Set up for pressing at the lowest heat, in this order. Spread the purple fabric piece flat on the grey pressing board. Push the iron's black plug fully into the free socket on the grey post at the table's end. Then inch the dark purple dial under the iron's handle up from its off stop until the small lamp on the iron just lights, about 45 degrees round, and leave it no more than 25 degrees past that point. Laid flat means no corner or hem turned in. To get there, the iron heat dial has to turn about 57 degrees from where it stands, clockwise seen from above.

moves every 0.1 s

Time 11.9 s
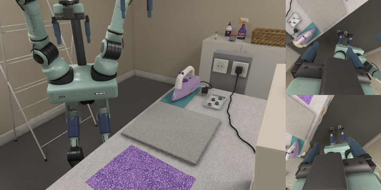C528 R440547446500600500402500481094e383502492 L498528471500600500402500481094e484500537

hold
R500496499e499497498 L500496500
R500488499e497489495 L500488499e502489500
R500479498499500500500e495478492 L500479498499500500500e503479500
R500473497e493470491 L501473497e503472501
R501474498e491466490 L501474498e502470502
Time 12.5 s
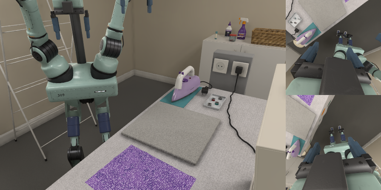C528 R440541446500600499402500481094e382497490 L498522470500600499402500481094e485495537

R500481500e492472491 L500481500501500500500e502476503
R500491502501500500500e493484494 L499491502
R499498503
L500500503
hold
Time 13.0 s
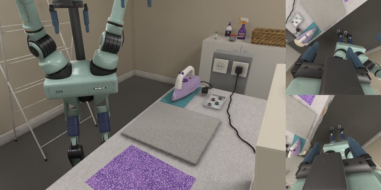C528 R440537446500600500402500481094e379490488 L498518471500600500402500481094e486489538

hold
hold
hold
L502505495499499500500
L504512489498498499494
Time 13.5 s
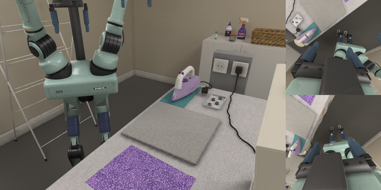C528 R440537446500600500402500481094e379490488 L498518470500600500402500481094e486489538

L508523478497497498500
L511532469495496498496
L514540461494496497500
L516545456493495497495
L517548454493494497500
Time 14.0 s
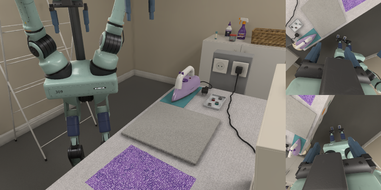C528 R440537446500600500402500481094e379490488 L502529460503600495403501476078e487489534

L518550452492494497495
L518550452492494497500
L518550452492494496495
L518550452492494496500
L518550452492494496495
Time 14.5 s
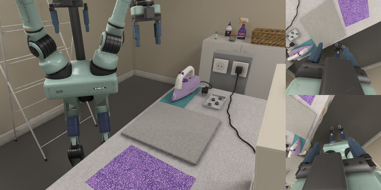C528 R440537446500600500402500481094e379490488 L509550439508598485406503467068e491492522

L519550452492494496500
L519550452492494496495
L518550452492494497500
L518550451491494497495
L518550451491494496500
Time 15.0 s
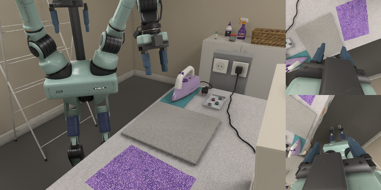C528 R440536446500600500402500481094e379490488 L516570420515596476409503459053e496498507

L518550452492494496495
L518549452492494496500
L518549452492494496495
L518550452492494496500
L518550452492494496495
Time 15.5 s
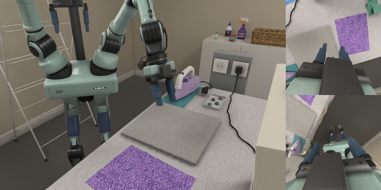C528 R440536446500600500402500481094e379490488 L523588403521593468412503452043e499510489

L518550451492494496500
L518549451491494497495
L518549451491494496500
L518548453492494496496
L517546455492495496500
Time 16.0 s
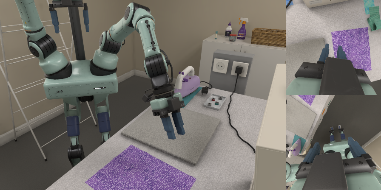C528 R440536446500600500402500481094e379490488 L531610382529587460417502444029e498529473

L515541459493495497500
L513533468494496497500
L510524477496497498500
R500500500 L506514486497498498500
hold
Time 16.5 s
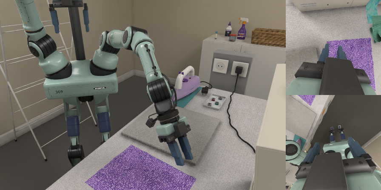C528 R440536446500600500402500481094e379490488 L535623370534583456420500439029e496548463

hold
hold
hold
L500506499
L500513499499500500500
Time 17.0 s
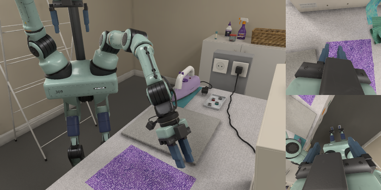C528 R440537446500600500402500481094e379491488 L536624369534583456421500439029e496549463

L501523498499500499500
L501529497498500499500
L501531497498499499500
L501529498498499499500
L501523499
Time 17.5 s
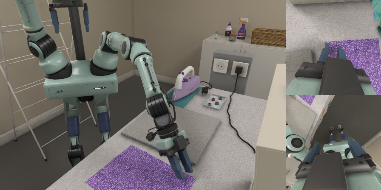C528 R440537446500600500402500481094e379491488 L536635368536581454421500439029e495557461

L500517500
L500511500
hold
L500503500500500500497
L500503500500500500496
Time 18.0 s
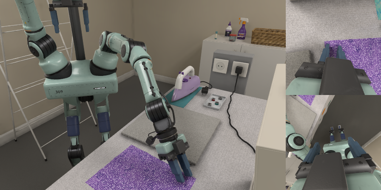C528 R440536446500600500402500481094e379490488 L536638368536581453421500438026e494560461

hold
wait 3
L500502500
L500502500501500500490
L500501500501500500490
L500501500500500500490
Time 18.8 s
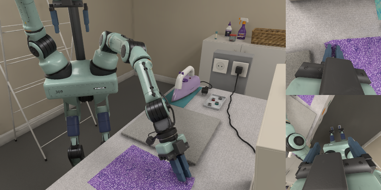C528 R440537446500600500402500481094e379491488 L536638368536581454421500438016e494560461

L500501501500500500492
L500501501500500500493
hold
hold
hold
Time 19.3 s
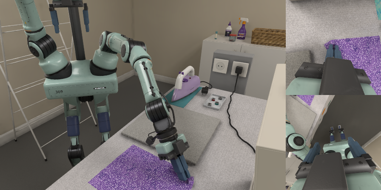C528 R440537446500600500402500481094e379491488 L536638368536581453421500438006e494559461

hold
hold
hold
hold
hold
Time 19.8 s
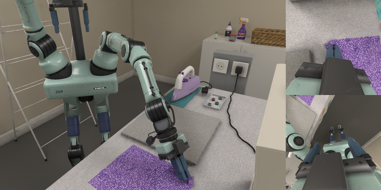C528 R440537446500600500402500481094e379491488 L536638368536581453421500438006e494559461

hold
hold
hold
hold
hold
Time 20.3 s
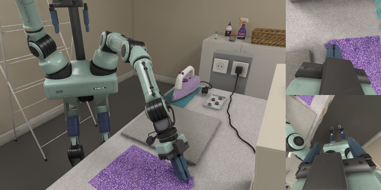C528 R440537446500600500402500481094e379491488 L536638368536581453421500438006e494559461

hold
hold
hold
hold
hold
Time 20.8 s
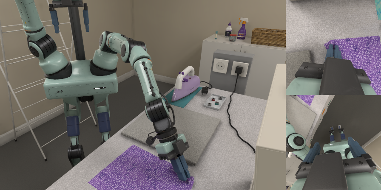C528 R440537446500600500402500481094e379491488 L536638368536581453421500438006e494559461

hold
hold
hold
hold
hold
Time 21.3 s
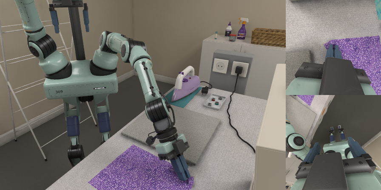C528 R440537446500600500402500481094e379491488 L536638368536581453421500438006e494559461

hold
hold
hold
hold
hold
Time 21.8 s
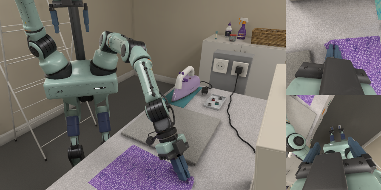C528 R440537446500600500402500481094e379491488 L536638368536581453421500438006e494559461

hold
hold
hold
hold
hold
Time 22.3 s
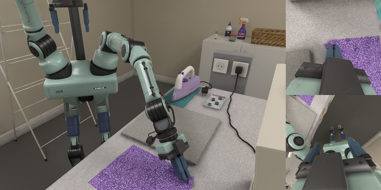C528 R440537446500600500402500481094e379491488 L536638368536581453421500438006e494559461

hold
hold
hold
hold
hold
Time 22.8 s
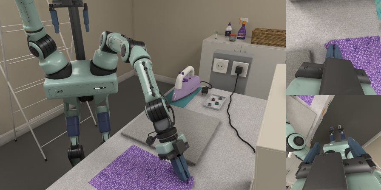C528 R440537446500600500402500481094e379491488 L536638368536581453421500438006e494559461

hold
hold
hold
hold
hold
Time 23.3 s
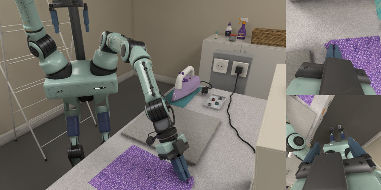C528 R440537446500600500402500481094e379491488 L536638368536581453421500438006e494559461

hold
hold
hold
hold
L500494502501500501500
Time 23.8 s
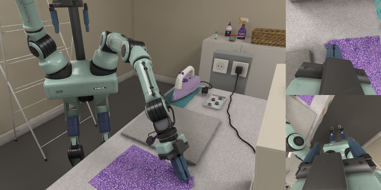C528 R440537446500600500402500481094e379491488 L536638368536581454421500438006e494559461

L501486505502498502500
L505474511504495505495
L508467519506493507500
L513471530509490510500
L516480540511488512500
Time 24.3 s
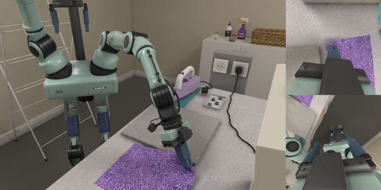C528 R440536446500600500402500481094e379491488 L539628375533587463427499432001e497552463

L518489547513486513500
L519493548513485513500
L517499546512486513500
L515505540511487512500
L510514527508491509500
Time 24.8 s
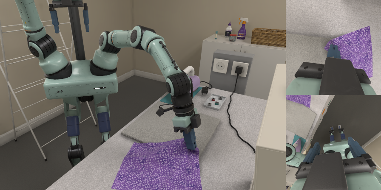C528 R440536446500600500402500481094e379491488 L545627392524595481440499420001e504547468

L504522514
L500525504
L498523500501499500540
L499515499500499500540
L499510499500500500540
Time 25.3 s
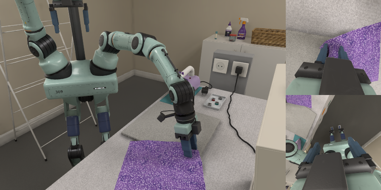C528 R440537446500600500402500481094e379491488 L546635395520597487444500417041e505554467

L501503499500500500512
L500502500500500500500
hold
hold
hold
L500494500
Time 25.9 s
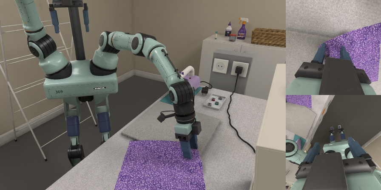C528 R440537446500600500402500481094e379491488 L546635395520597486444500417050e505554467

L499485500501498501497
L490474502501496503500e501481504
L478467505502494504496
L460474510502492506500
L445485514503490507496
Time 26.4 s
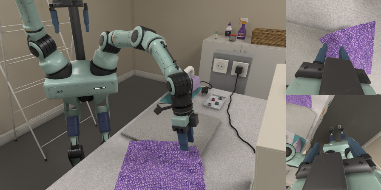C528 R440536446500600500402500481094e379490488 L541626396517598489449499414042e505546469

L435495517504489508500
L430498518504489508495
L429499519504489508500
L429500519504489508496
L433500518504489508500
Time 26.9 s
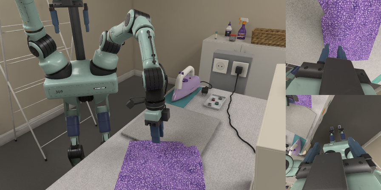C528 R440537446500600500402500481094e379490488 L514625403508600496462499407029e498531471

L439500516504490507500
L451500513503492506500
L465500509502495504500
L479500506501497503500
hold
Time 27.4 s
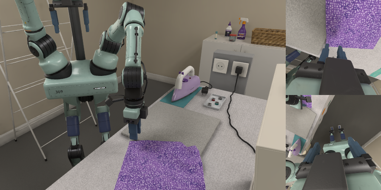C528 R440537446500600500402500481094e379490488 L495625408501600500472500404029e493526471

L496500501
hold
hold
hold
L501506500500499500500
L502513499500497500500e503509496
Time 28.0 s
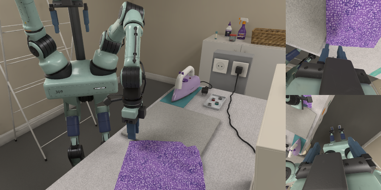C528 R440536446500600500402500481094e379490488 L494625408500600500473500404029e492526471

L504523498500495500500e504516493
L504530497500493500500
L504531497500493500500
L503529497500494500500
L502523498
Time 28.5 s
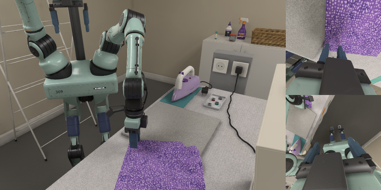C528 R440536446500600500402500481094e379491488 L495636407500600500480500402029e493533468

L502518499
hold
hold
hold
L499502500500500500490
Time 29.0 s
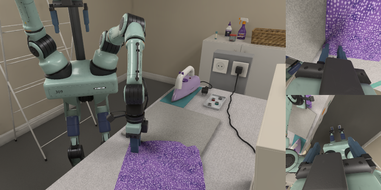C528 R440536446500600500402500481094e379491488 L496640407500600500482500402029e493536466

L500502500500500500490
L499502500500500500490
L499502500500500500490
L499502500500500500495
L499502500500500500495
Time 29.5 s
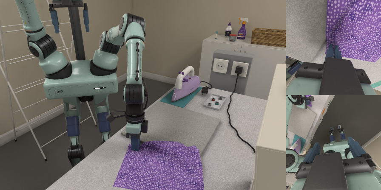C528 R440537446500600500402500481094e379491488 L496640407500600500482500402002e493536466

hold
hold
hold
hold
hold
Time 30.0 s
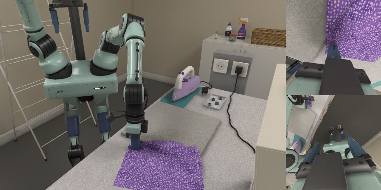C528 R440537446500600500402500481094e379491488 L496640407500600500482500402002e493536466

hold
hold
hold
hold
hold
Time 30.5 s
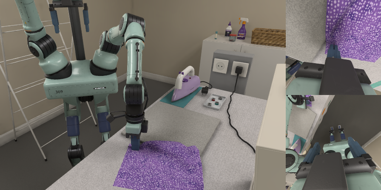C528 R440537446500600500402500481094e379491488 L496640407500600500482500402002e493536466

hold
hold
hold
hold
hold
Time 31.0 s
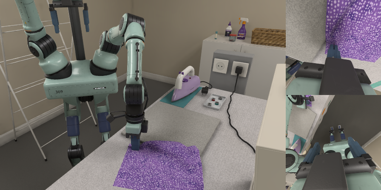C528 R440536446500600500402500481094e379491488 L496640407500600500482500402002e493536466

hold
hold
hold
hold
hold
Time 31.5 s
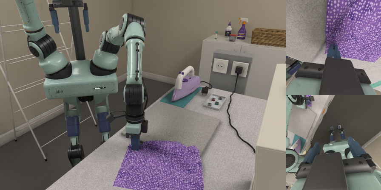C528 R440536446500600500402500481094e379491488 L496640407500600500482500402002e493536466

hold
hold
hold
hold
hold
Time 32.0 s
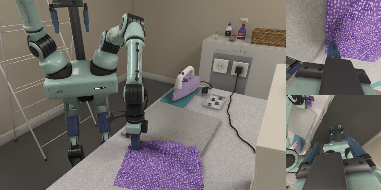C528 R440536446500600500402500481094e379491488 L496640407500600500482500402002e493536466

hold
hold
hold
hold
hold
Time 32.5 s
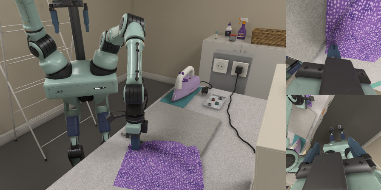C528 R440536446500600500402500481094e379491488 L496640407500600500482500402002e493536466

hold
hold
hold
hold
hold
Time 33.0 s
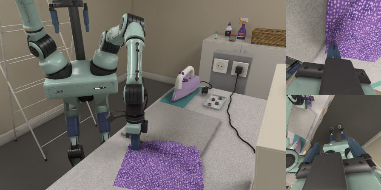C528 R440536446500600500402500481094e379491488 L496640407500600500482500402002e493536466

hold
hold
hold
hold
hold
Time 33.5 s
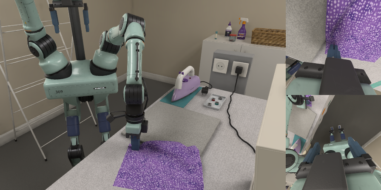C528 R440536446500600500402500481094e379491488 L496640407500600500482500402002e493536466

hold
hold
hold
hold
hold
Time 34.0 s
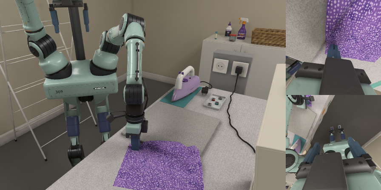C528 R440536446500600500402500481094e379491488 L496640407500600500482500402002e493536466

hold
L497496504500501500500
L494488507500502500500
L489474512500503500500
L487463517500505500500
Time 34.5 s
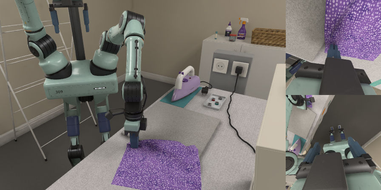C528 R440537446500600500402500481094e379491488 L495638408500600500481500402002e493532468

L491462528500509500500
L498466539500514500500
L508477547501519500500
L515488550501521500500
L516503543501519500500
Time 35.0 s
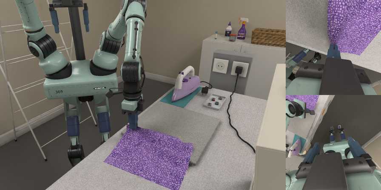C528 R440537446500600500402500481094e379491488 L494625423500600500462500407002e495517480

L513515533500516500500
L507523520
L503526509
L500525502501502500500
L499523498501501500540
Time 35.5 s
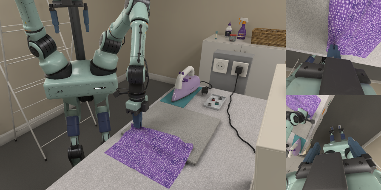C528 R440536446500600500402500481094e379491488 L497633431500600500450500414002e498518481

L499515498500500500540
L499509499500500500534
hold
L500503500
hold
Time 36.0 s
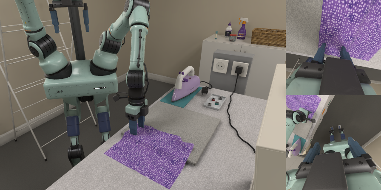C528 R440536446500600500402500481094e379490488 L497636431500600500450500414050e498520479

hold
hold
hold
hold
hold
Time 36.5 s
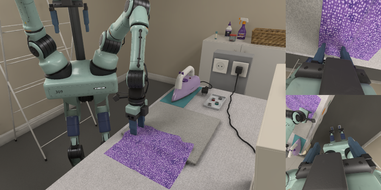C528 R440536446500600500402500481094e379491488 L497636431500600500449500414050e498520479

hold
hold
hold
hold
hold
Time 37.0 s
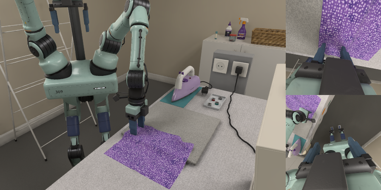C528 R440536446500600500402500481094e379491488 L497636431500600500450500414050e498520479

hold
hold
hold
hold
hold
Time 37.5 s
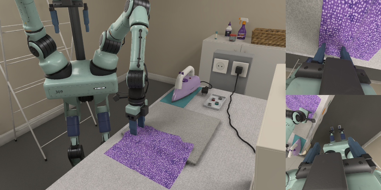C528 R440536446500600500402500481094e379491488 L497636431500600500450500414050e498520479

hold
hold
hold
hold
hold
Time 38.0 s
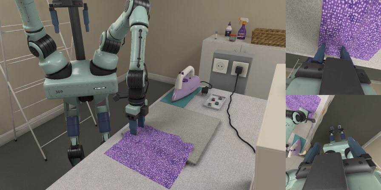C528 R440536446500600500402500481094e379491488 L497636431500600500450500414050e498520479

hold
hold
hold
hold
hold
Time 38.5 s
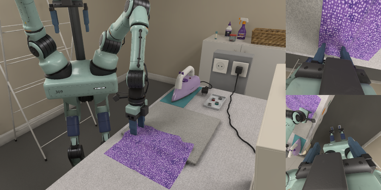C528 R440536446500600500402500481094e379491488 L497636431500600500450500414050e498520479

hold
hold
hold
hold
hold
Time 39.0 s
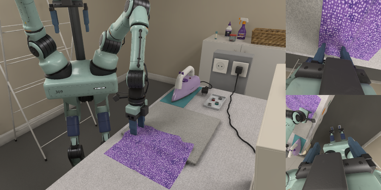C528 R440536446500600500402500481094e379491488 L497636431500600500450500414050e498520479

hold
hold
hold
hold
hold
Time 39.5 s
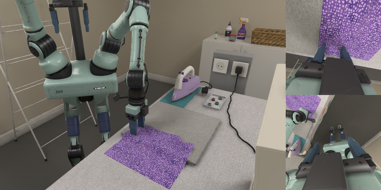C528 R440536446500600500402500481094e379491488 L497636431500600500450500414050e498520479

hold
hold
hold
hold
hold
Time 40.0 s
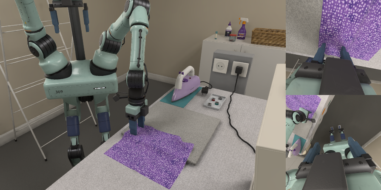C528 R440536446500600500402500481094e379491488 L497636431500600500450500414050e498520479

hold
hold
hold
hold
hold
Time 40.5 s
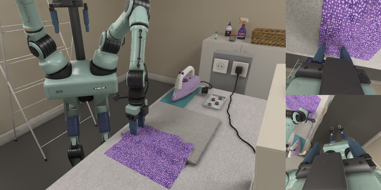C528 R440536446500600500402500481094e379491488 L497636431500600500450500414050e498520479

hold
L500496501500497500500
L500488501500494500500e502493507
L501476500500489500500
L502468499500485500500
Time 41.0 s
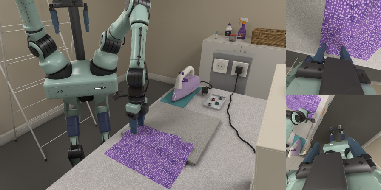C528 R440536446500600500402500481094e379491488 L497633431500600500454500411050e499518481

L504472497500481500500
L507481495500478500504
L510490493500477500500
L512496492500476500504
L513499492500476500500
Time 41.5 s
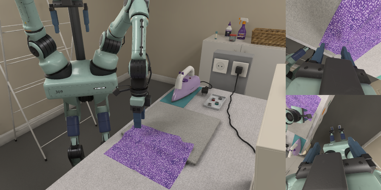C528 R440536446500600500402500481094e379490488 L500625429500600500482500402056e497515483

L513501492500476500500
L513501491500476500500
L513501492500476500504
L513501492500476500500
L513501492500476500500
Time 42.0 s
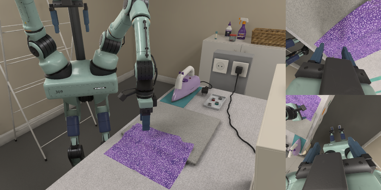C528 R440536446500600500402500481094e379490488 L505626426500600500515500401060e497517481

L513501491500476500500
L513501491500476500504
L513501492500476500500
L513501492499476500500
L513501492499476500500
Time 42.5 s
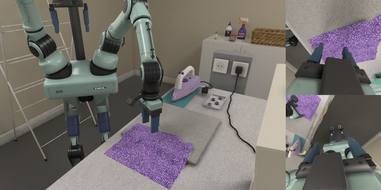C528 R440536446500600500402500481094e379490488 L511626422500600500547500412064e497519478

L513501491500476500504
L513501492500476500500
L513500492500477500500
L512500492500478500500
L511500493500480500500
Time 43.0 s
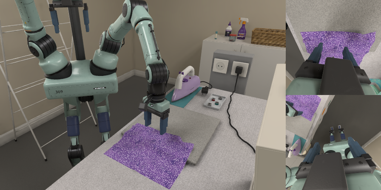C528 R440536446500600500402500481094e379490488 L516626419500600500573500431068e496523476

L509500494500484500500
L507501496500488500500
hold
hold
hold
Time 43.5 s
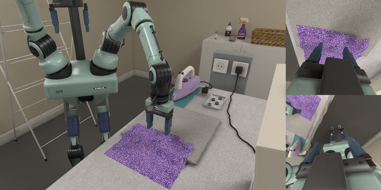C528 R440537446500600500402500481094e379490488 L518626417500600500583500444068e496524474

hold
L502506502
L503513503
L505521505500499500500
L506525506e508512497
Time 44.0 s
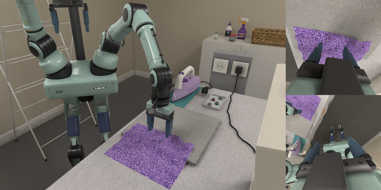C528 R440537446500600500402500481094e379490488 L519631418500600500583500444068e497526474

L505524505e508512497
L503519503500500500526
L500512501
hold
hold
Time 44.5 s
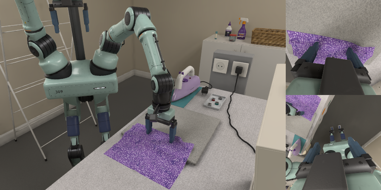C528 R440536446500600500402500481094e379490488 L520636419500600500583500445094e499529472

L501503501500500500500
L505503506
L511503513
L520503523
L527503531
L531503537
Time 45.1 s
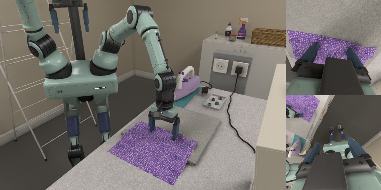C528 R440537446500600500402500481094e379490488 L525636424500600500583500445094e502528475

L532503539
L531503540
L531503541
L530503542
L529503542
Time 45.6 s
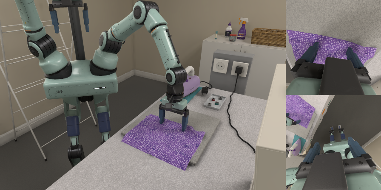C528 R440537446500600500402500481094e379490488 L537636439500600500583500445094e508524483

L528503543
L528503543
L527502543
L526499540
L519484530
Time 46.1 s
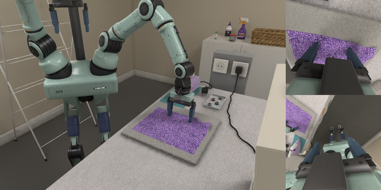C528 R440537446500600500402500481094e379490488 L547636455500600500583500445094e514521492

L511469517
L504463506
L500468502
L500480501
hold
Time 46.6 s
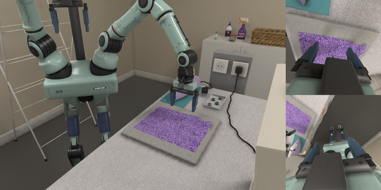C528 R440536446500600500402500481094e379490488 L550625459500600500583500445094e512514498

hold
hold
hold
hold
L507501495500503500489
L515502489500506500463e509512497
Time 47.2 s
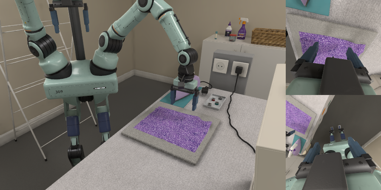C528 R440536446500600500402500481094e379490488 L550624459500600500583500445094e512514498

L528503479500511500500
L539505471500515500473
L548507465500518500500
L550511463500519500497
L539521471500515500500
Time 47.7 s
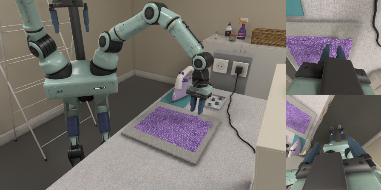C528 R440536446500600500402500481094e379490488 L565626448500600500570501429026e519528492

L525530482500510500500
L512531492
L505525496499502499500
L502516499
hold
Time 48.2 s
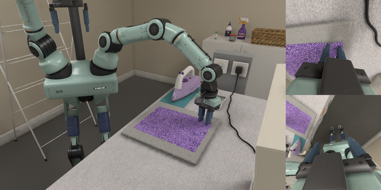C528 R440536446500600500402500481094e379490488 L571636443500600500564500423026e523542488

hold
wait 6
L500502500
L500497500
L500489500
L500477500
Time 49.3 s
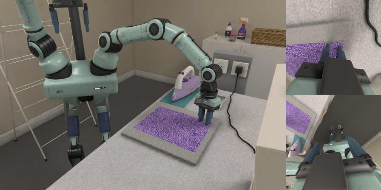C528 R440537446500600500402500481094e379490488 L571635443500600500564500423026e523541488

L500468500
L499468500
L499475500
L499484500
hold
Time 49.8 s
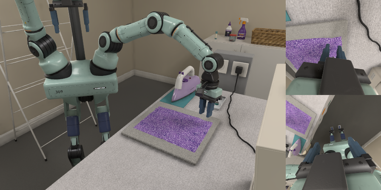C528 R440536446500600500402500481094e379490488 L571625443500600500564500423026e521535489

hold
hold
hold
L504498508501498499503
L507496518503496498509
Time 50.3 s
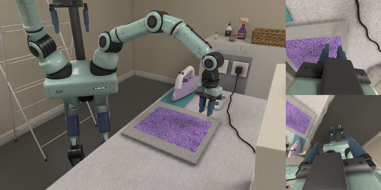C528 R440537446500600500402500481094e379490488 L572624444501600500565500424035e521534490

L513493533505493497500
L518490545507491496507
L522488556508488494500
L524487563509486493505
L524487569510485493500
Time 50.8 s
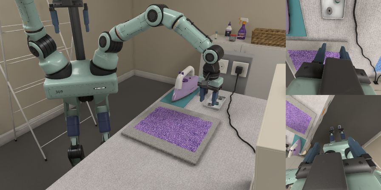C528 R440537446500600500402500481094e379490488 L579619463507599511575502434047e521528495

L523489571511485493503
L521492573511485493500e502487518
L519495573511485493500
L517498574511486493500
L515500573510486493500
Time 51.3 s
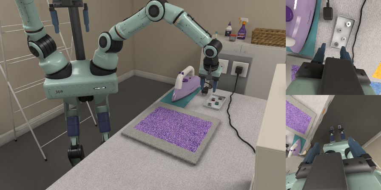C528 R440537446500600500402500481094e379490488 L588617492513595527587502451050e521523501

L513502569510487493500
L511502564509488494500
L508502551507490495500
L506501538505493497500
L504501522503495498500
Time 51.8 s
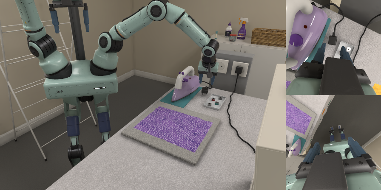C528 R440536446500600500402500481094e379490488 L592618514514591539593500464050e522522505

L502500511
hold
L500500501
hold
hold
L500508501501501500500
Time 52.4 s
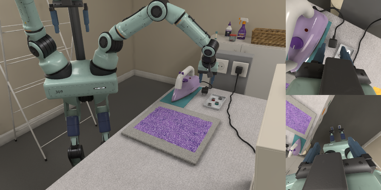C528 R440537446500600500402500481094e379490488 L592618516514591540594500466050e523522505

L501517503502501499500
L501527505503501499500
L501531507
L502529507502500499500
L502525507
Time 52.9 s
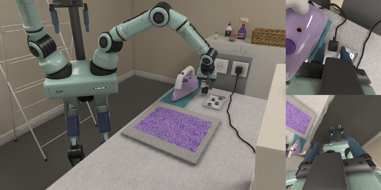C528 R440537446500600500402500481094e379490488 L592628518516589542594500465050e525528503

L502521506
L502517506
L501512504
hold
hold
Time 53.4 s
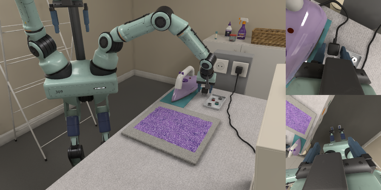C528 R440537446500600500402500481094e379490488 L593633520516589543594500465050e527532502

hold
L500500500500500500460
L500500500500500500460
L500500500500500500462
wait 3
L500491500
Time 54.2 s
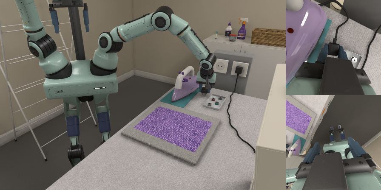C528 R440537446500600500402500481094e379490488 L593633520516589543594500465035e527532502

L501483500501501501500
L502477501502505504500
L502478502504509508500
L503482502506512511500
L504488503508515514500
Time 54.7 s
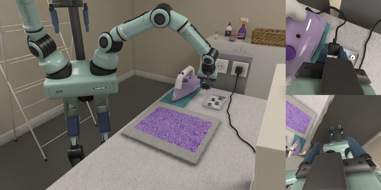C528 R440536446500600500402500481094e379490488 L593626520513589544591507458035e526529503

L504491502508516515500
L505493503508517516500
L505493503508517516500
L505493503509518516500
L505494504509518516500
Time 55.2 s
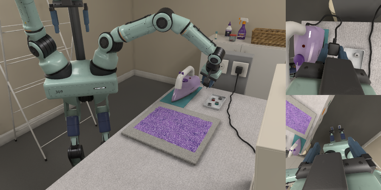C528 R440537446500600500402500481094e379490488 L595623521506585552575531441035e529534504

L505494504509518516500
L505494504508517516500
L505493505508517516500
L505494504508517516500
L505494504509518516500
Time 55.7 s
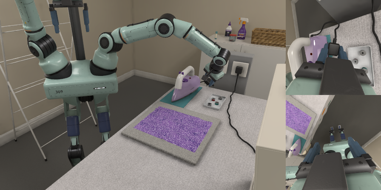C528 R440536446500600500402500481094e379490488 L597621523501579561549553431035e532541504

L505494504509518516500
L505494504509518516500
L505494505508517516500
L506494505508517516500
L506494505508517516500
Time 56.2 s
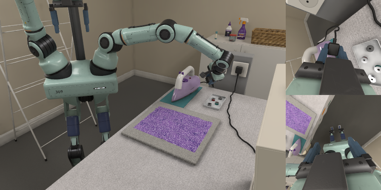C528 R440537446500600500402500481094e379490488 L599618525500572570519569430035e533547503

L506494504509518516500
L505495505509518516500
L506494505509518516500
L505495505508518516500
L506495505508518516500
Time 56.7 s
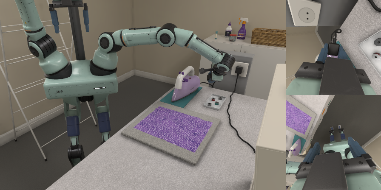C528 R440537446500600500402500481094e379490488 L601616527502563578485577438035e534551502

L506495505508518516500
L506495505508517516500
L506495505509518516500
L506495505509518516500
L506495505509518516500
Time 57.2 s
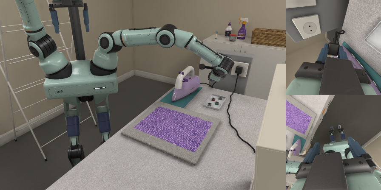C528 R440537446500600500402500481094e379490488 L604615529509555583455576454035e533551501

L506494506508517516500e499494502
L506495506508517516500
L507495506508518516500
L506495506508518516500
L506495506508518516500
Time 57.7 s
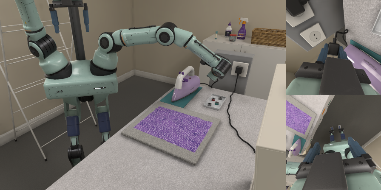C528 R440536446500600500402500481094e379491488 L606613531517548586430567476035e533549501

L506495506508518516500
L507496506508518515500
L506496507509517516500
L506496507509517516500
L506496507508517516500
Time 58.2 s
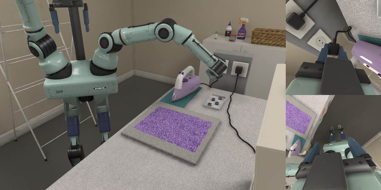C528 R440537446500600500402500481094e379491488 L608611534528543586414551502035e532545501

L506496507508518516500
L506496507508518516500
L507496507508518516500
L507497507508518516500
L507497507508517516500
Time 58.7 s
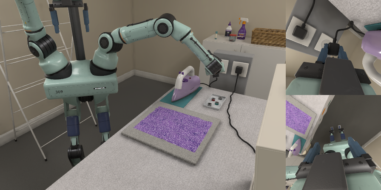C528 R440537446500600500402500481094e379491488 L611610537538542583409531526035e530539502

L506497507509517516500
L506496507508517515500
L506497508508516514500
L506497508507514513500
L507498511505510509500
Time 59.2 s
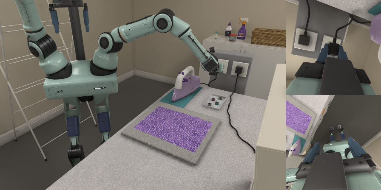C528 R440537446500600500402500481094e379491488 L613608540548542577414505551035e529535505

L509499513
L507499511501503502500
hold
L502500502
hold
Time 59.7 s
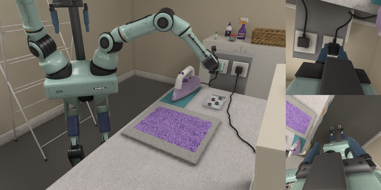C528 R440537446500600500402500481094e379491488 L616608543550542575417500555035e530534506

hold
hold
L503499503
L506498506
L507498509
L507499510
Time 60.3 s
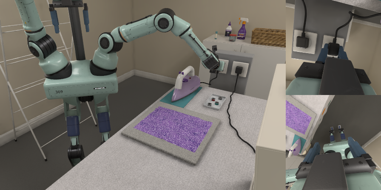C528 R440537446500600500402500481094e379491488 L617608545550542575417500555035e531535507

L507499510
L507499510
L508500511
L508500513
L510500517
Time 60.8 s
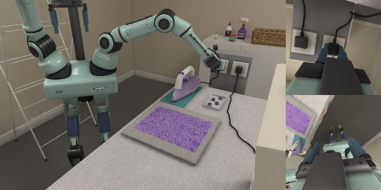C528 R440537446500600500402500481094e379491488 L619608547550544575417500556035e532536509

L512500521
L512497518
L510497515
L510497516
hold
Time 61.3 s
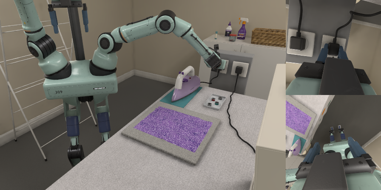C528 R440537445500600500402500481094e379491488 L621608550549544575417500555035e533537511

hold
hold
hold
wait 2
L505497508
L503497504
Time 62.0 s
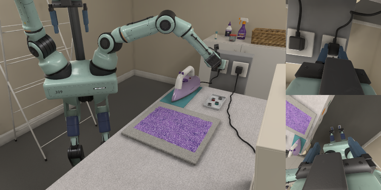C528 R440537446500600500402500481094e379491488 L621608551550544575417500556035e533537511

L500497500
L498497497
hold
hold
hold
hold
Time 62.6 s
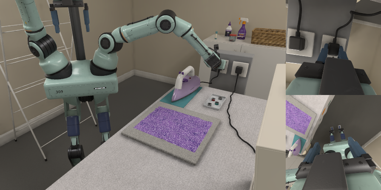C528 R440536446500600500402500481094e379491488 L621608551550544575417500556035e533536510

L499498498
L499499500501499499517
hold
hold
hold
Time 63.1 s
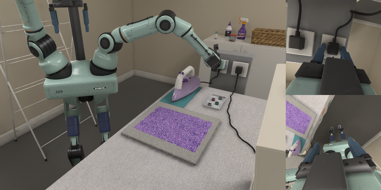C528 R440537446500600500402500481094e379491488 L621608551550543575417500555052e533537510

hold
hold
L499499499
L496496494
L491492487
L485486478499501500500
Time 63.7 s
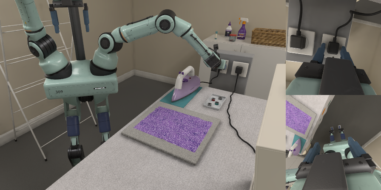C528 R440537446500600500402500481094e379491488 L620607549550542575417500555052e532536509

L481480472497501499504
L482474475491502497500
L485472484484502495500
L486475495479502495500
L484480503476502496500
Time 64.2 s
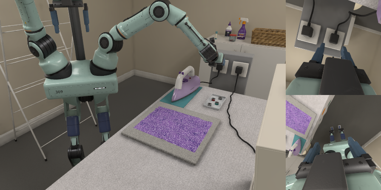C528 R440537446500600500402500481094e379491488 L614598541554550568418512557056e524521510

L481488509475502497500
L478495514474501498500
L475502520474501500500
L472508525474500501500
L469512528474500501500
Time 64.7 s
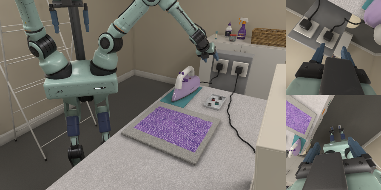C528 R440537446500600500402500481094e379491488 L605596547556569546420532550056e515507522

L466515530474499500500
L462517532474499499500
L459519533475498499500
L456520533475498498500
L454521531475497498500
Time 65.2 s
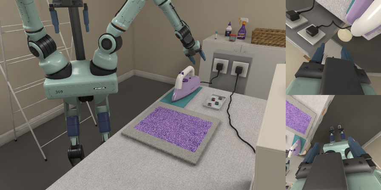C528 R440537446500600500402500481094e379491488 L590603560556580520419548535056e509501531

L452522527474496498500e500499520
L451522521474496499500
L451522515474495499500
L451521509474495500500
L453519503474495501500
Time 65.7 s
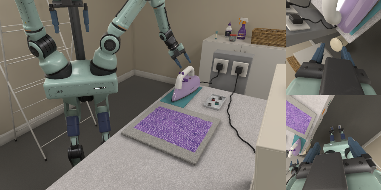C528 R440537446500600500402500481094e379490488 L571611569557582495419558511056e511502538

L456516498475495501500
L459514493475495502500
L461512489475495502500
L464511486475495502500
L467509483475495502500
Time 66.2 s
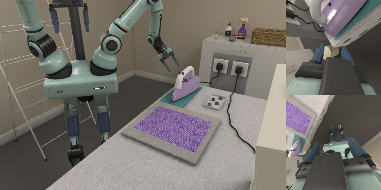C528 R440537446500600500402500481094e379490488 L555617566557577471418555485056e516507545

L470507481475495503500
L473505479474495503500
L477503477474495502500
L480501476475494502500
L483499476475494502500
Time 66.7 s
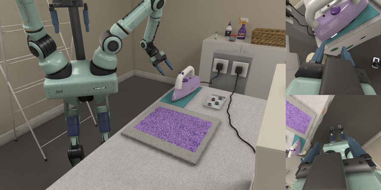C528 R440537446500600500402500481094e379490488 L544619558558565450418543461056e522515553

L486498475475494501500
L490497475475494501500
L494496475475494500500
L499495475475493499500
L503495475476493497500
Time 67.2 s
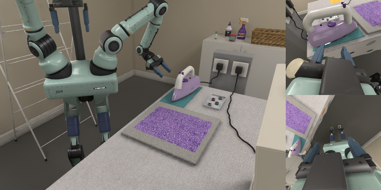C528 R440537446500600500402500481094e379490488 L540618548562546436422525443056e526524560

L507494475476492496500
L512494476477491495500
L516494477478489494500
L520495478479487493500
L521496480481486493500e506527512
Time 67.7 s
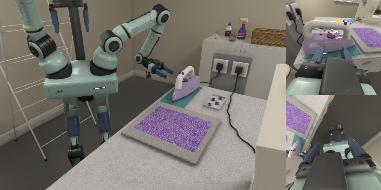C528 R440537446500600500402500481094e379490488 L545616538573521435432509427056e530535564

L521497483484486493500e502524516
L518498487488488494500
L513498491491491496500
L508499494
hold
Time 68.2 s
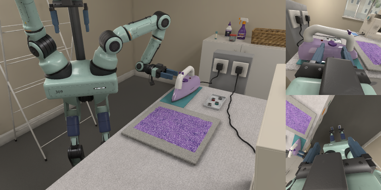C528 R440536446500600500402500481094e379490488 L552615533583505444444501417056e531543568

L501500499499499499500
hold
hold
hold
L504500497500497500500
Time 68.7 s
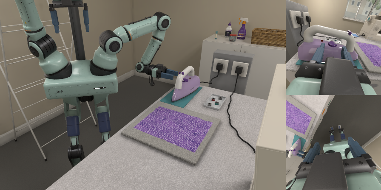C528 R440537446500600500402500481094e379490488 L552615533583503445445500417056e531544568

L508500493500494500500
L515501488500489500500
L520501484500486500500
L524501483500484500500
L525501484500484501500
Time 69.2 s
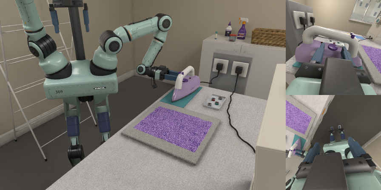C528 R440537446500600500402500481094e379490488 L558615528590503457457500410056e533545564

L523501487500488501500
L519500491500492501500
L513500495500495500500
hold
hold
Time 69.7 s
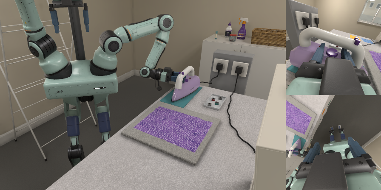C528 R440537446500600500402500481094e379490488 L565615525595504468468500405056e535545560

L501500500500500500497
hold
L500500500500500500497
hold
L500500500500500500497
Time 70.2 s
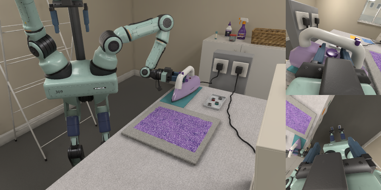C528 R440537446500600500402500481094e379490488 L565615525595503468468500405050e535545560

hold
L500500499500500500497
hold
L500500500500500500497
hold
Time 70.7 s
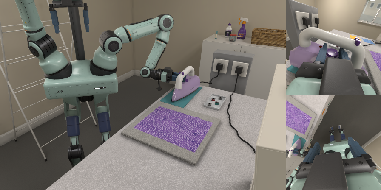C528 R440537446500600500402500481094e379490488 L565615525595503469468500405041e535545560

L500500500500500500497
hold
L499500499500500500497
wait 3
L499500499500503500500
L499500499500505500500
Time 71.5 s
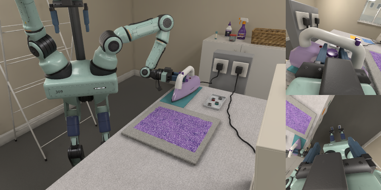C528 R440536446500600500402500481094e379490488 L565615525595503468468500405040e535545560

L499500499500508500500
L499500499500509500500
L499500499500510500500
L499500499500511500500
L499500499500512500500
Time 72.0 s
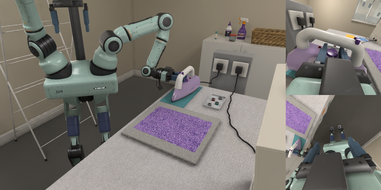C528 R440536446500600500402500481094e379490488 L565615525590503457457500410040e534543561

L499500499500512500500
L499500499500513500500
L499501499500513500500
L499501499500513500500
L499501499500513501500
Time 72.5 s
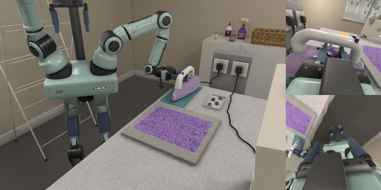C528 R440536446500600500402500481094e379490488 L565615524581503442442500419040e533540561

L499500499501513501500
L499500499501514501500
L499501499500514500500
L499500499500514500500
L499500499500513500500
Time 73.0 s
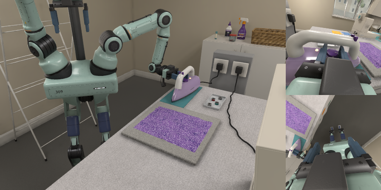C528 R440537446500600500402500481094e379490488 L565615524570503429429500430040e532539561

L499500499500513500500
L500500499500513500500
L500500499500513500500
L500501499500512500500
L499501500500511500500e500501502
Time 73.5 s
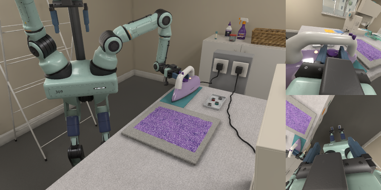C528 R440536446500600500402500481094e379490488 L564615524554503416416500446040e533539561

L499501500500510500500
L499501500501510500500
L500501500501509500500
L500501500500508500500
L500501500500506500500
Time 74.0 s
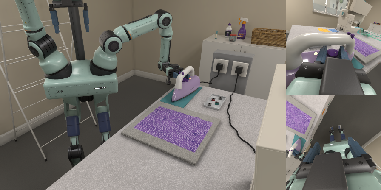C528 R440537446500600500402500481094e379490488 L564615524543503410410500457040e533540562

hold
hold
hold
hold
L500501500501500500514
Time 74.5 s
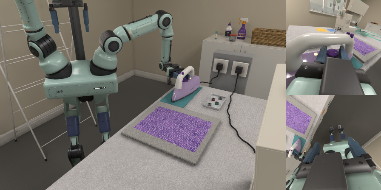C528 R440537446500600500402500481094e379490488 L564615524539503408408500461042e533541562

hold
hold
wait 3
L499499504
L496499511
L491499521
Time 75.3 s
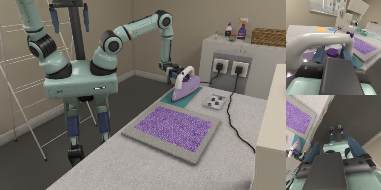C528 R440537446500600500402500481094e379490488 L564615525539504408408500461054e533540562

L486499530
L483498537
L482498541
L483498538
L486499532
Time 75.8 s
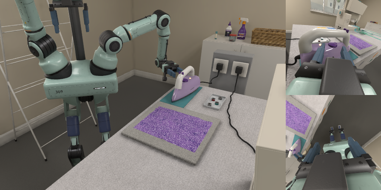C528 R440537446500600500402500481094e379490488 L558615537540504408408500460054e530541569

L490499522499500500500
L494500513
hold
hold
hold
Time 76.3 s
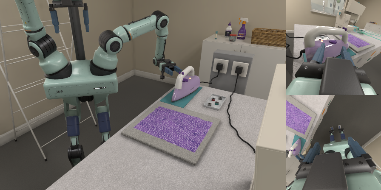C528 R440536446500600500402500481094e379490488 L555615544540503408408500460054e529543572

hold
hold
hold
hold
hold
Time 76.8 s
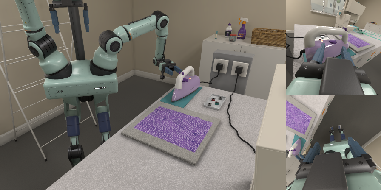C528 R440537446500600500402500481094e379490488 L555615544540503408408500460054e529543572

hold
hold
hold
hold
hold
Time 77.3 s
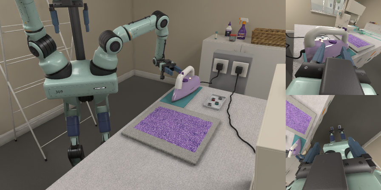C528 R440537446500600500402500481094e379490488 L555615544540503408408500460054e529543572

hold
hold
hold
hold
hold
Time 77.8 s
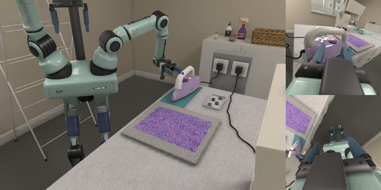C528 R440537446500600500402500481094e379490488 L555615544540503408408500460054e529543572

done
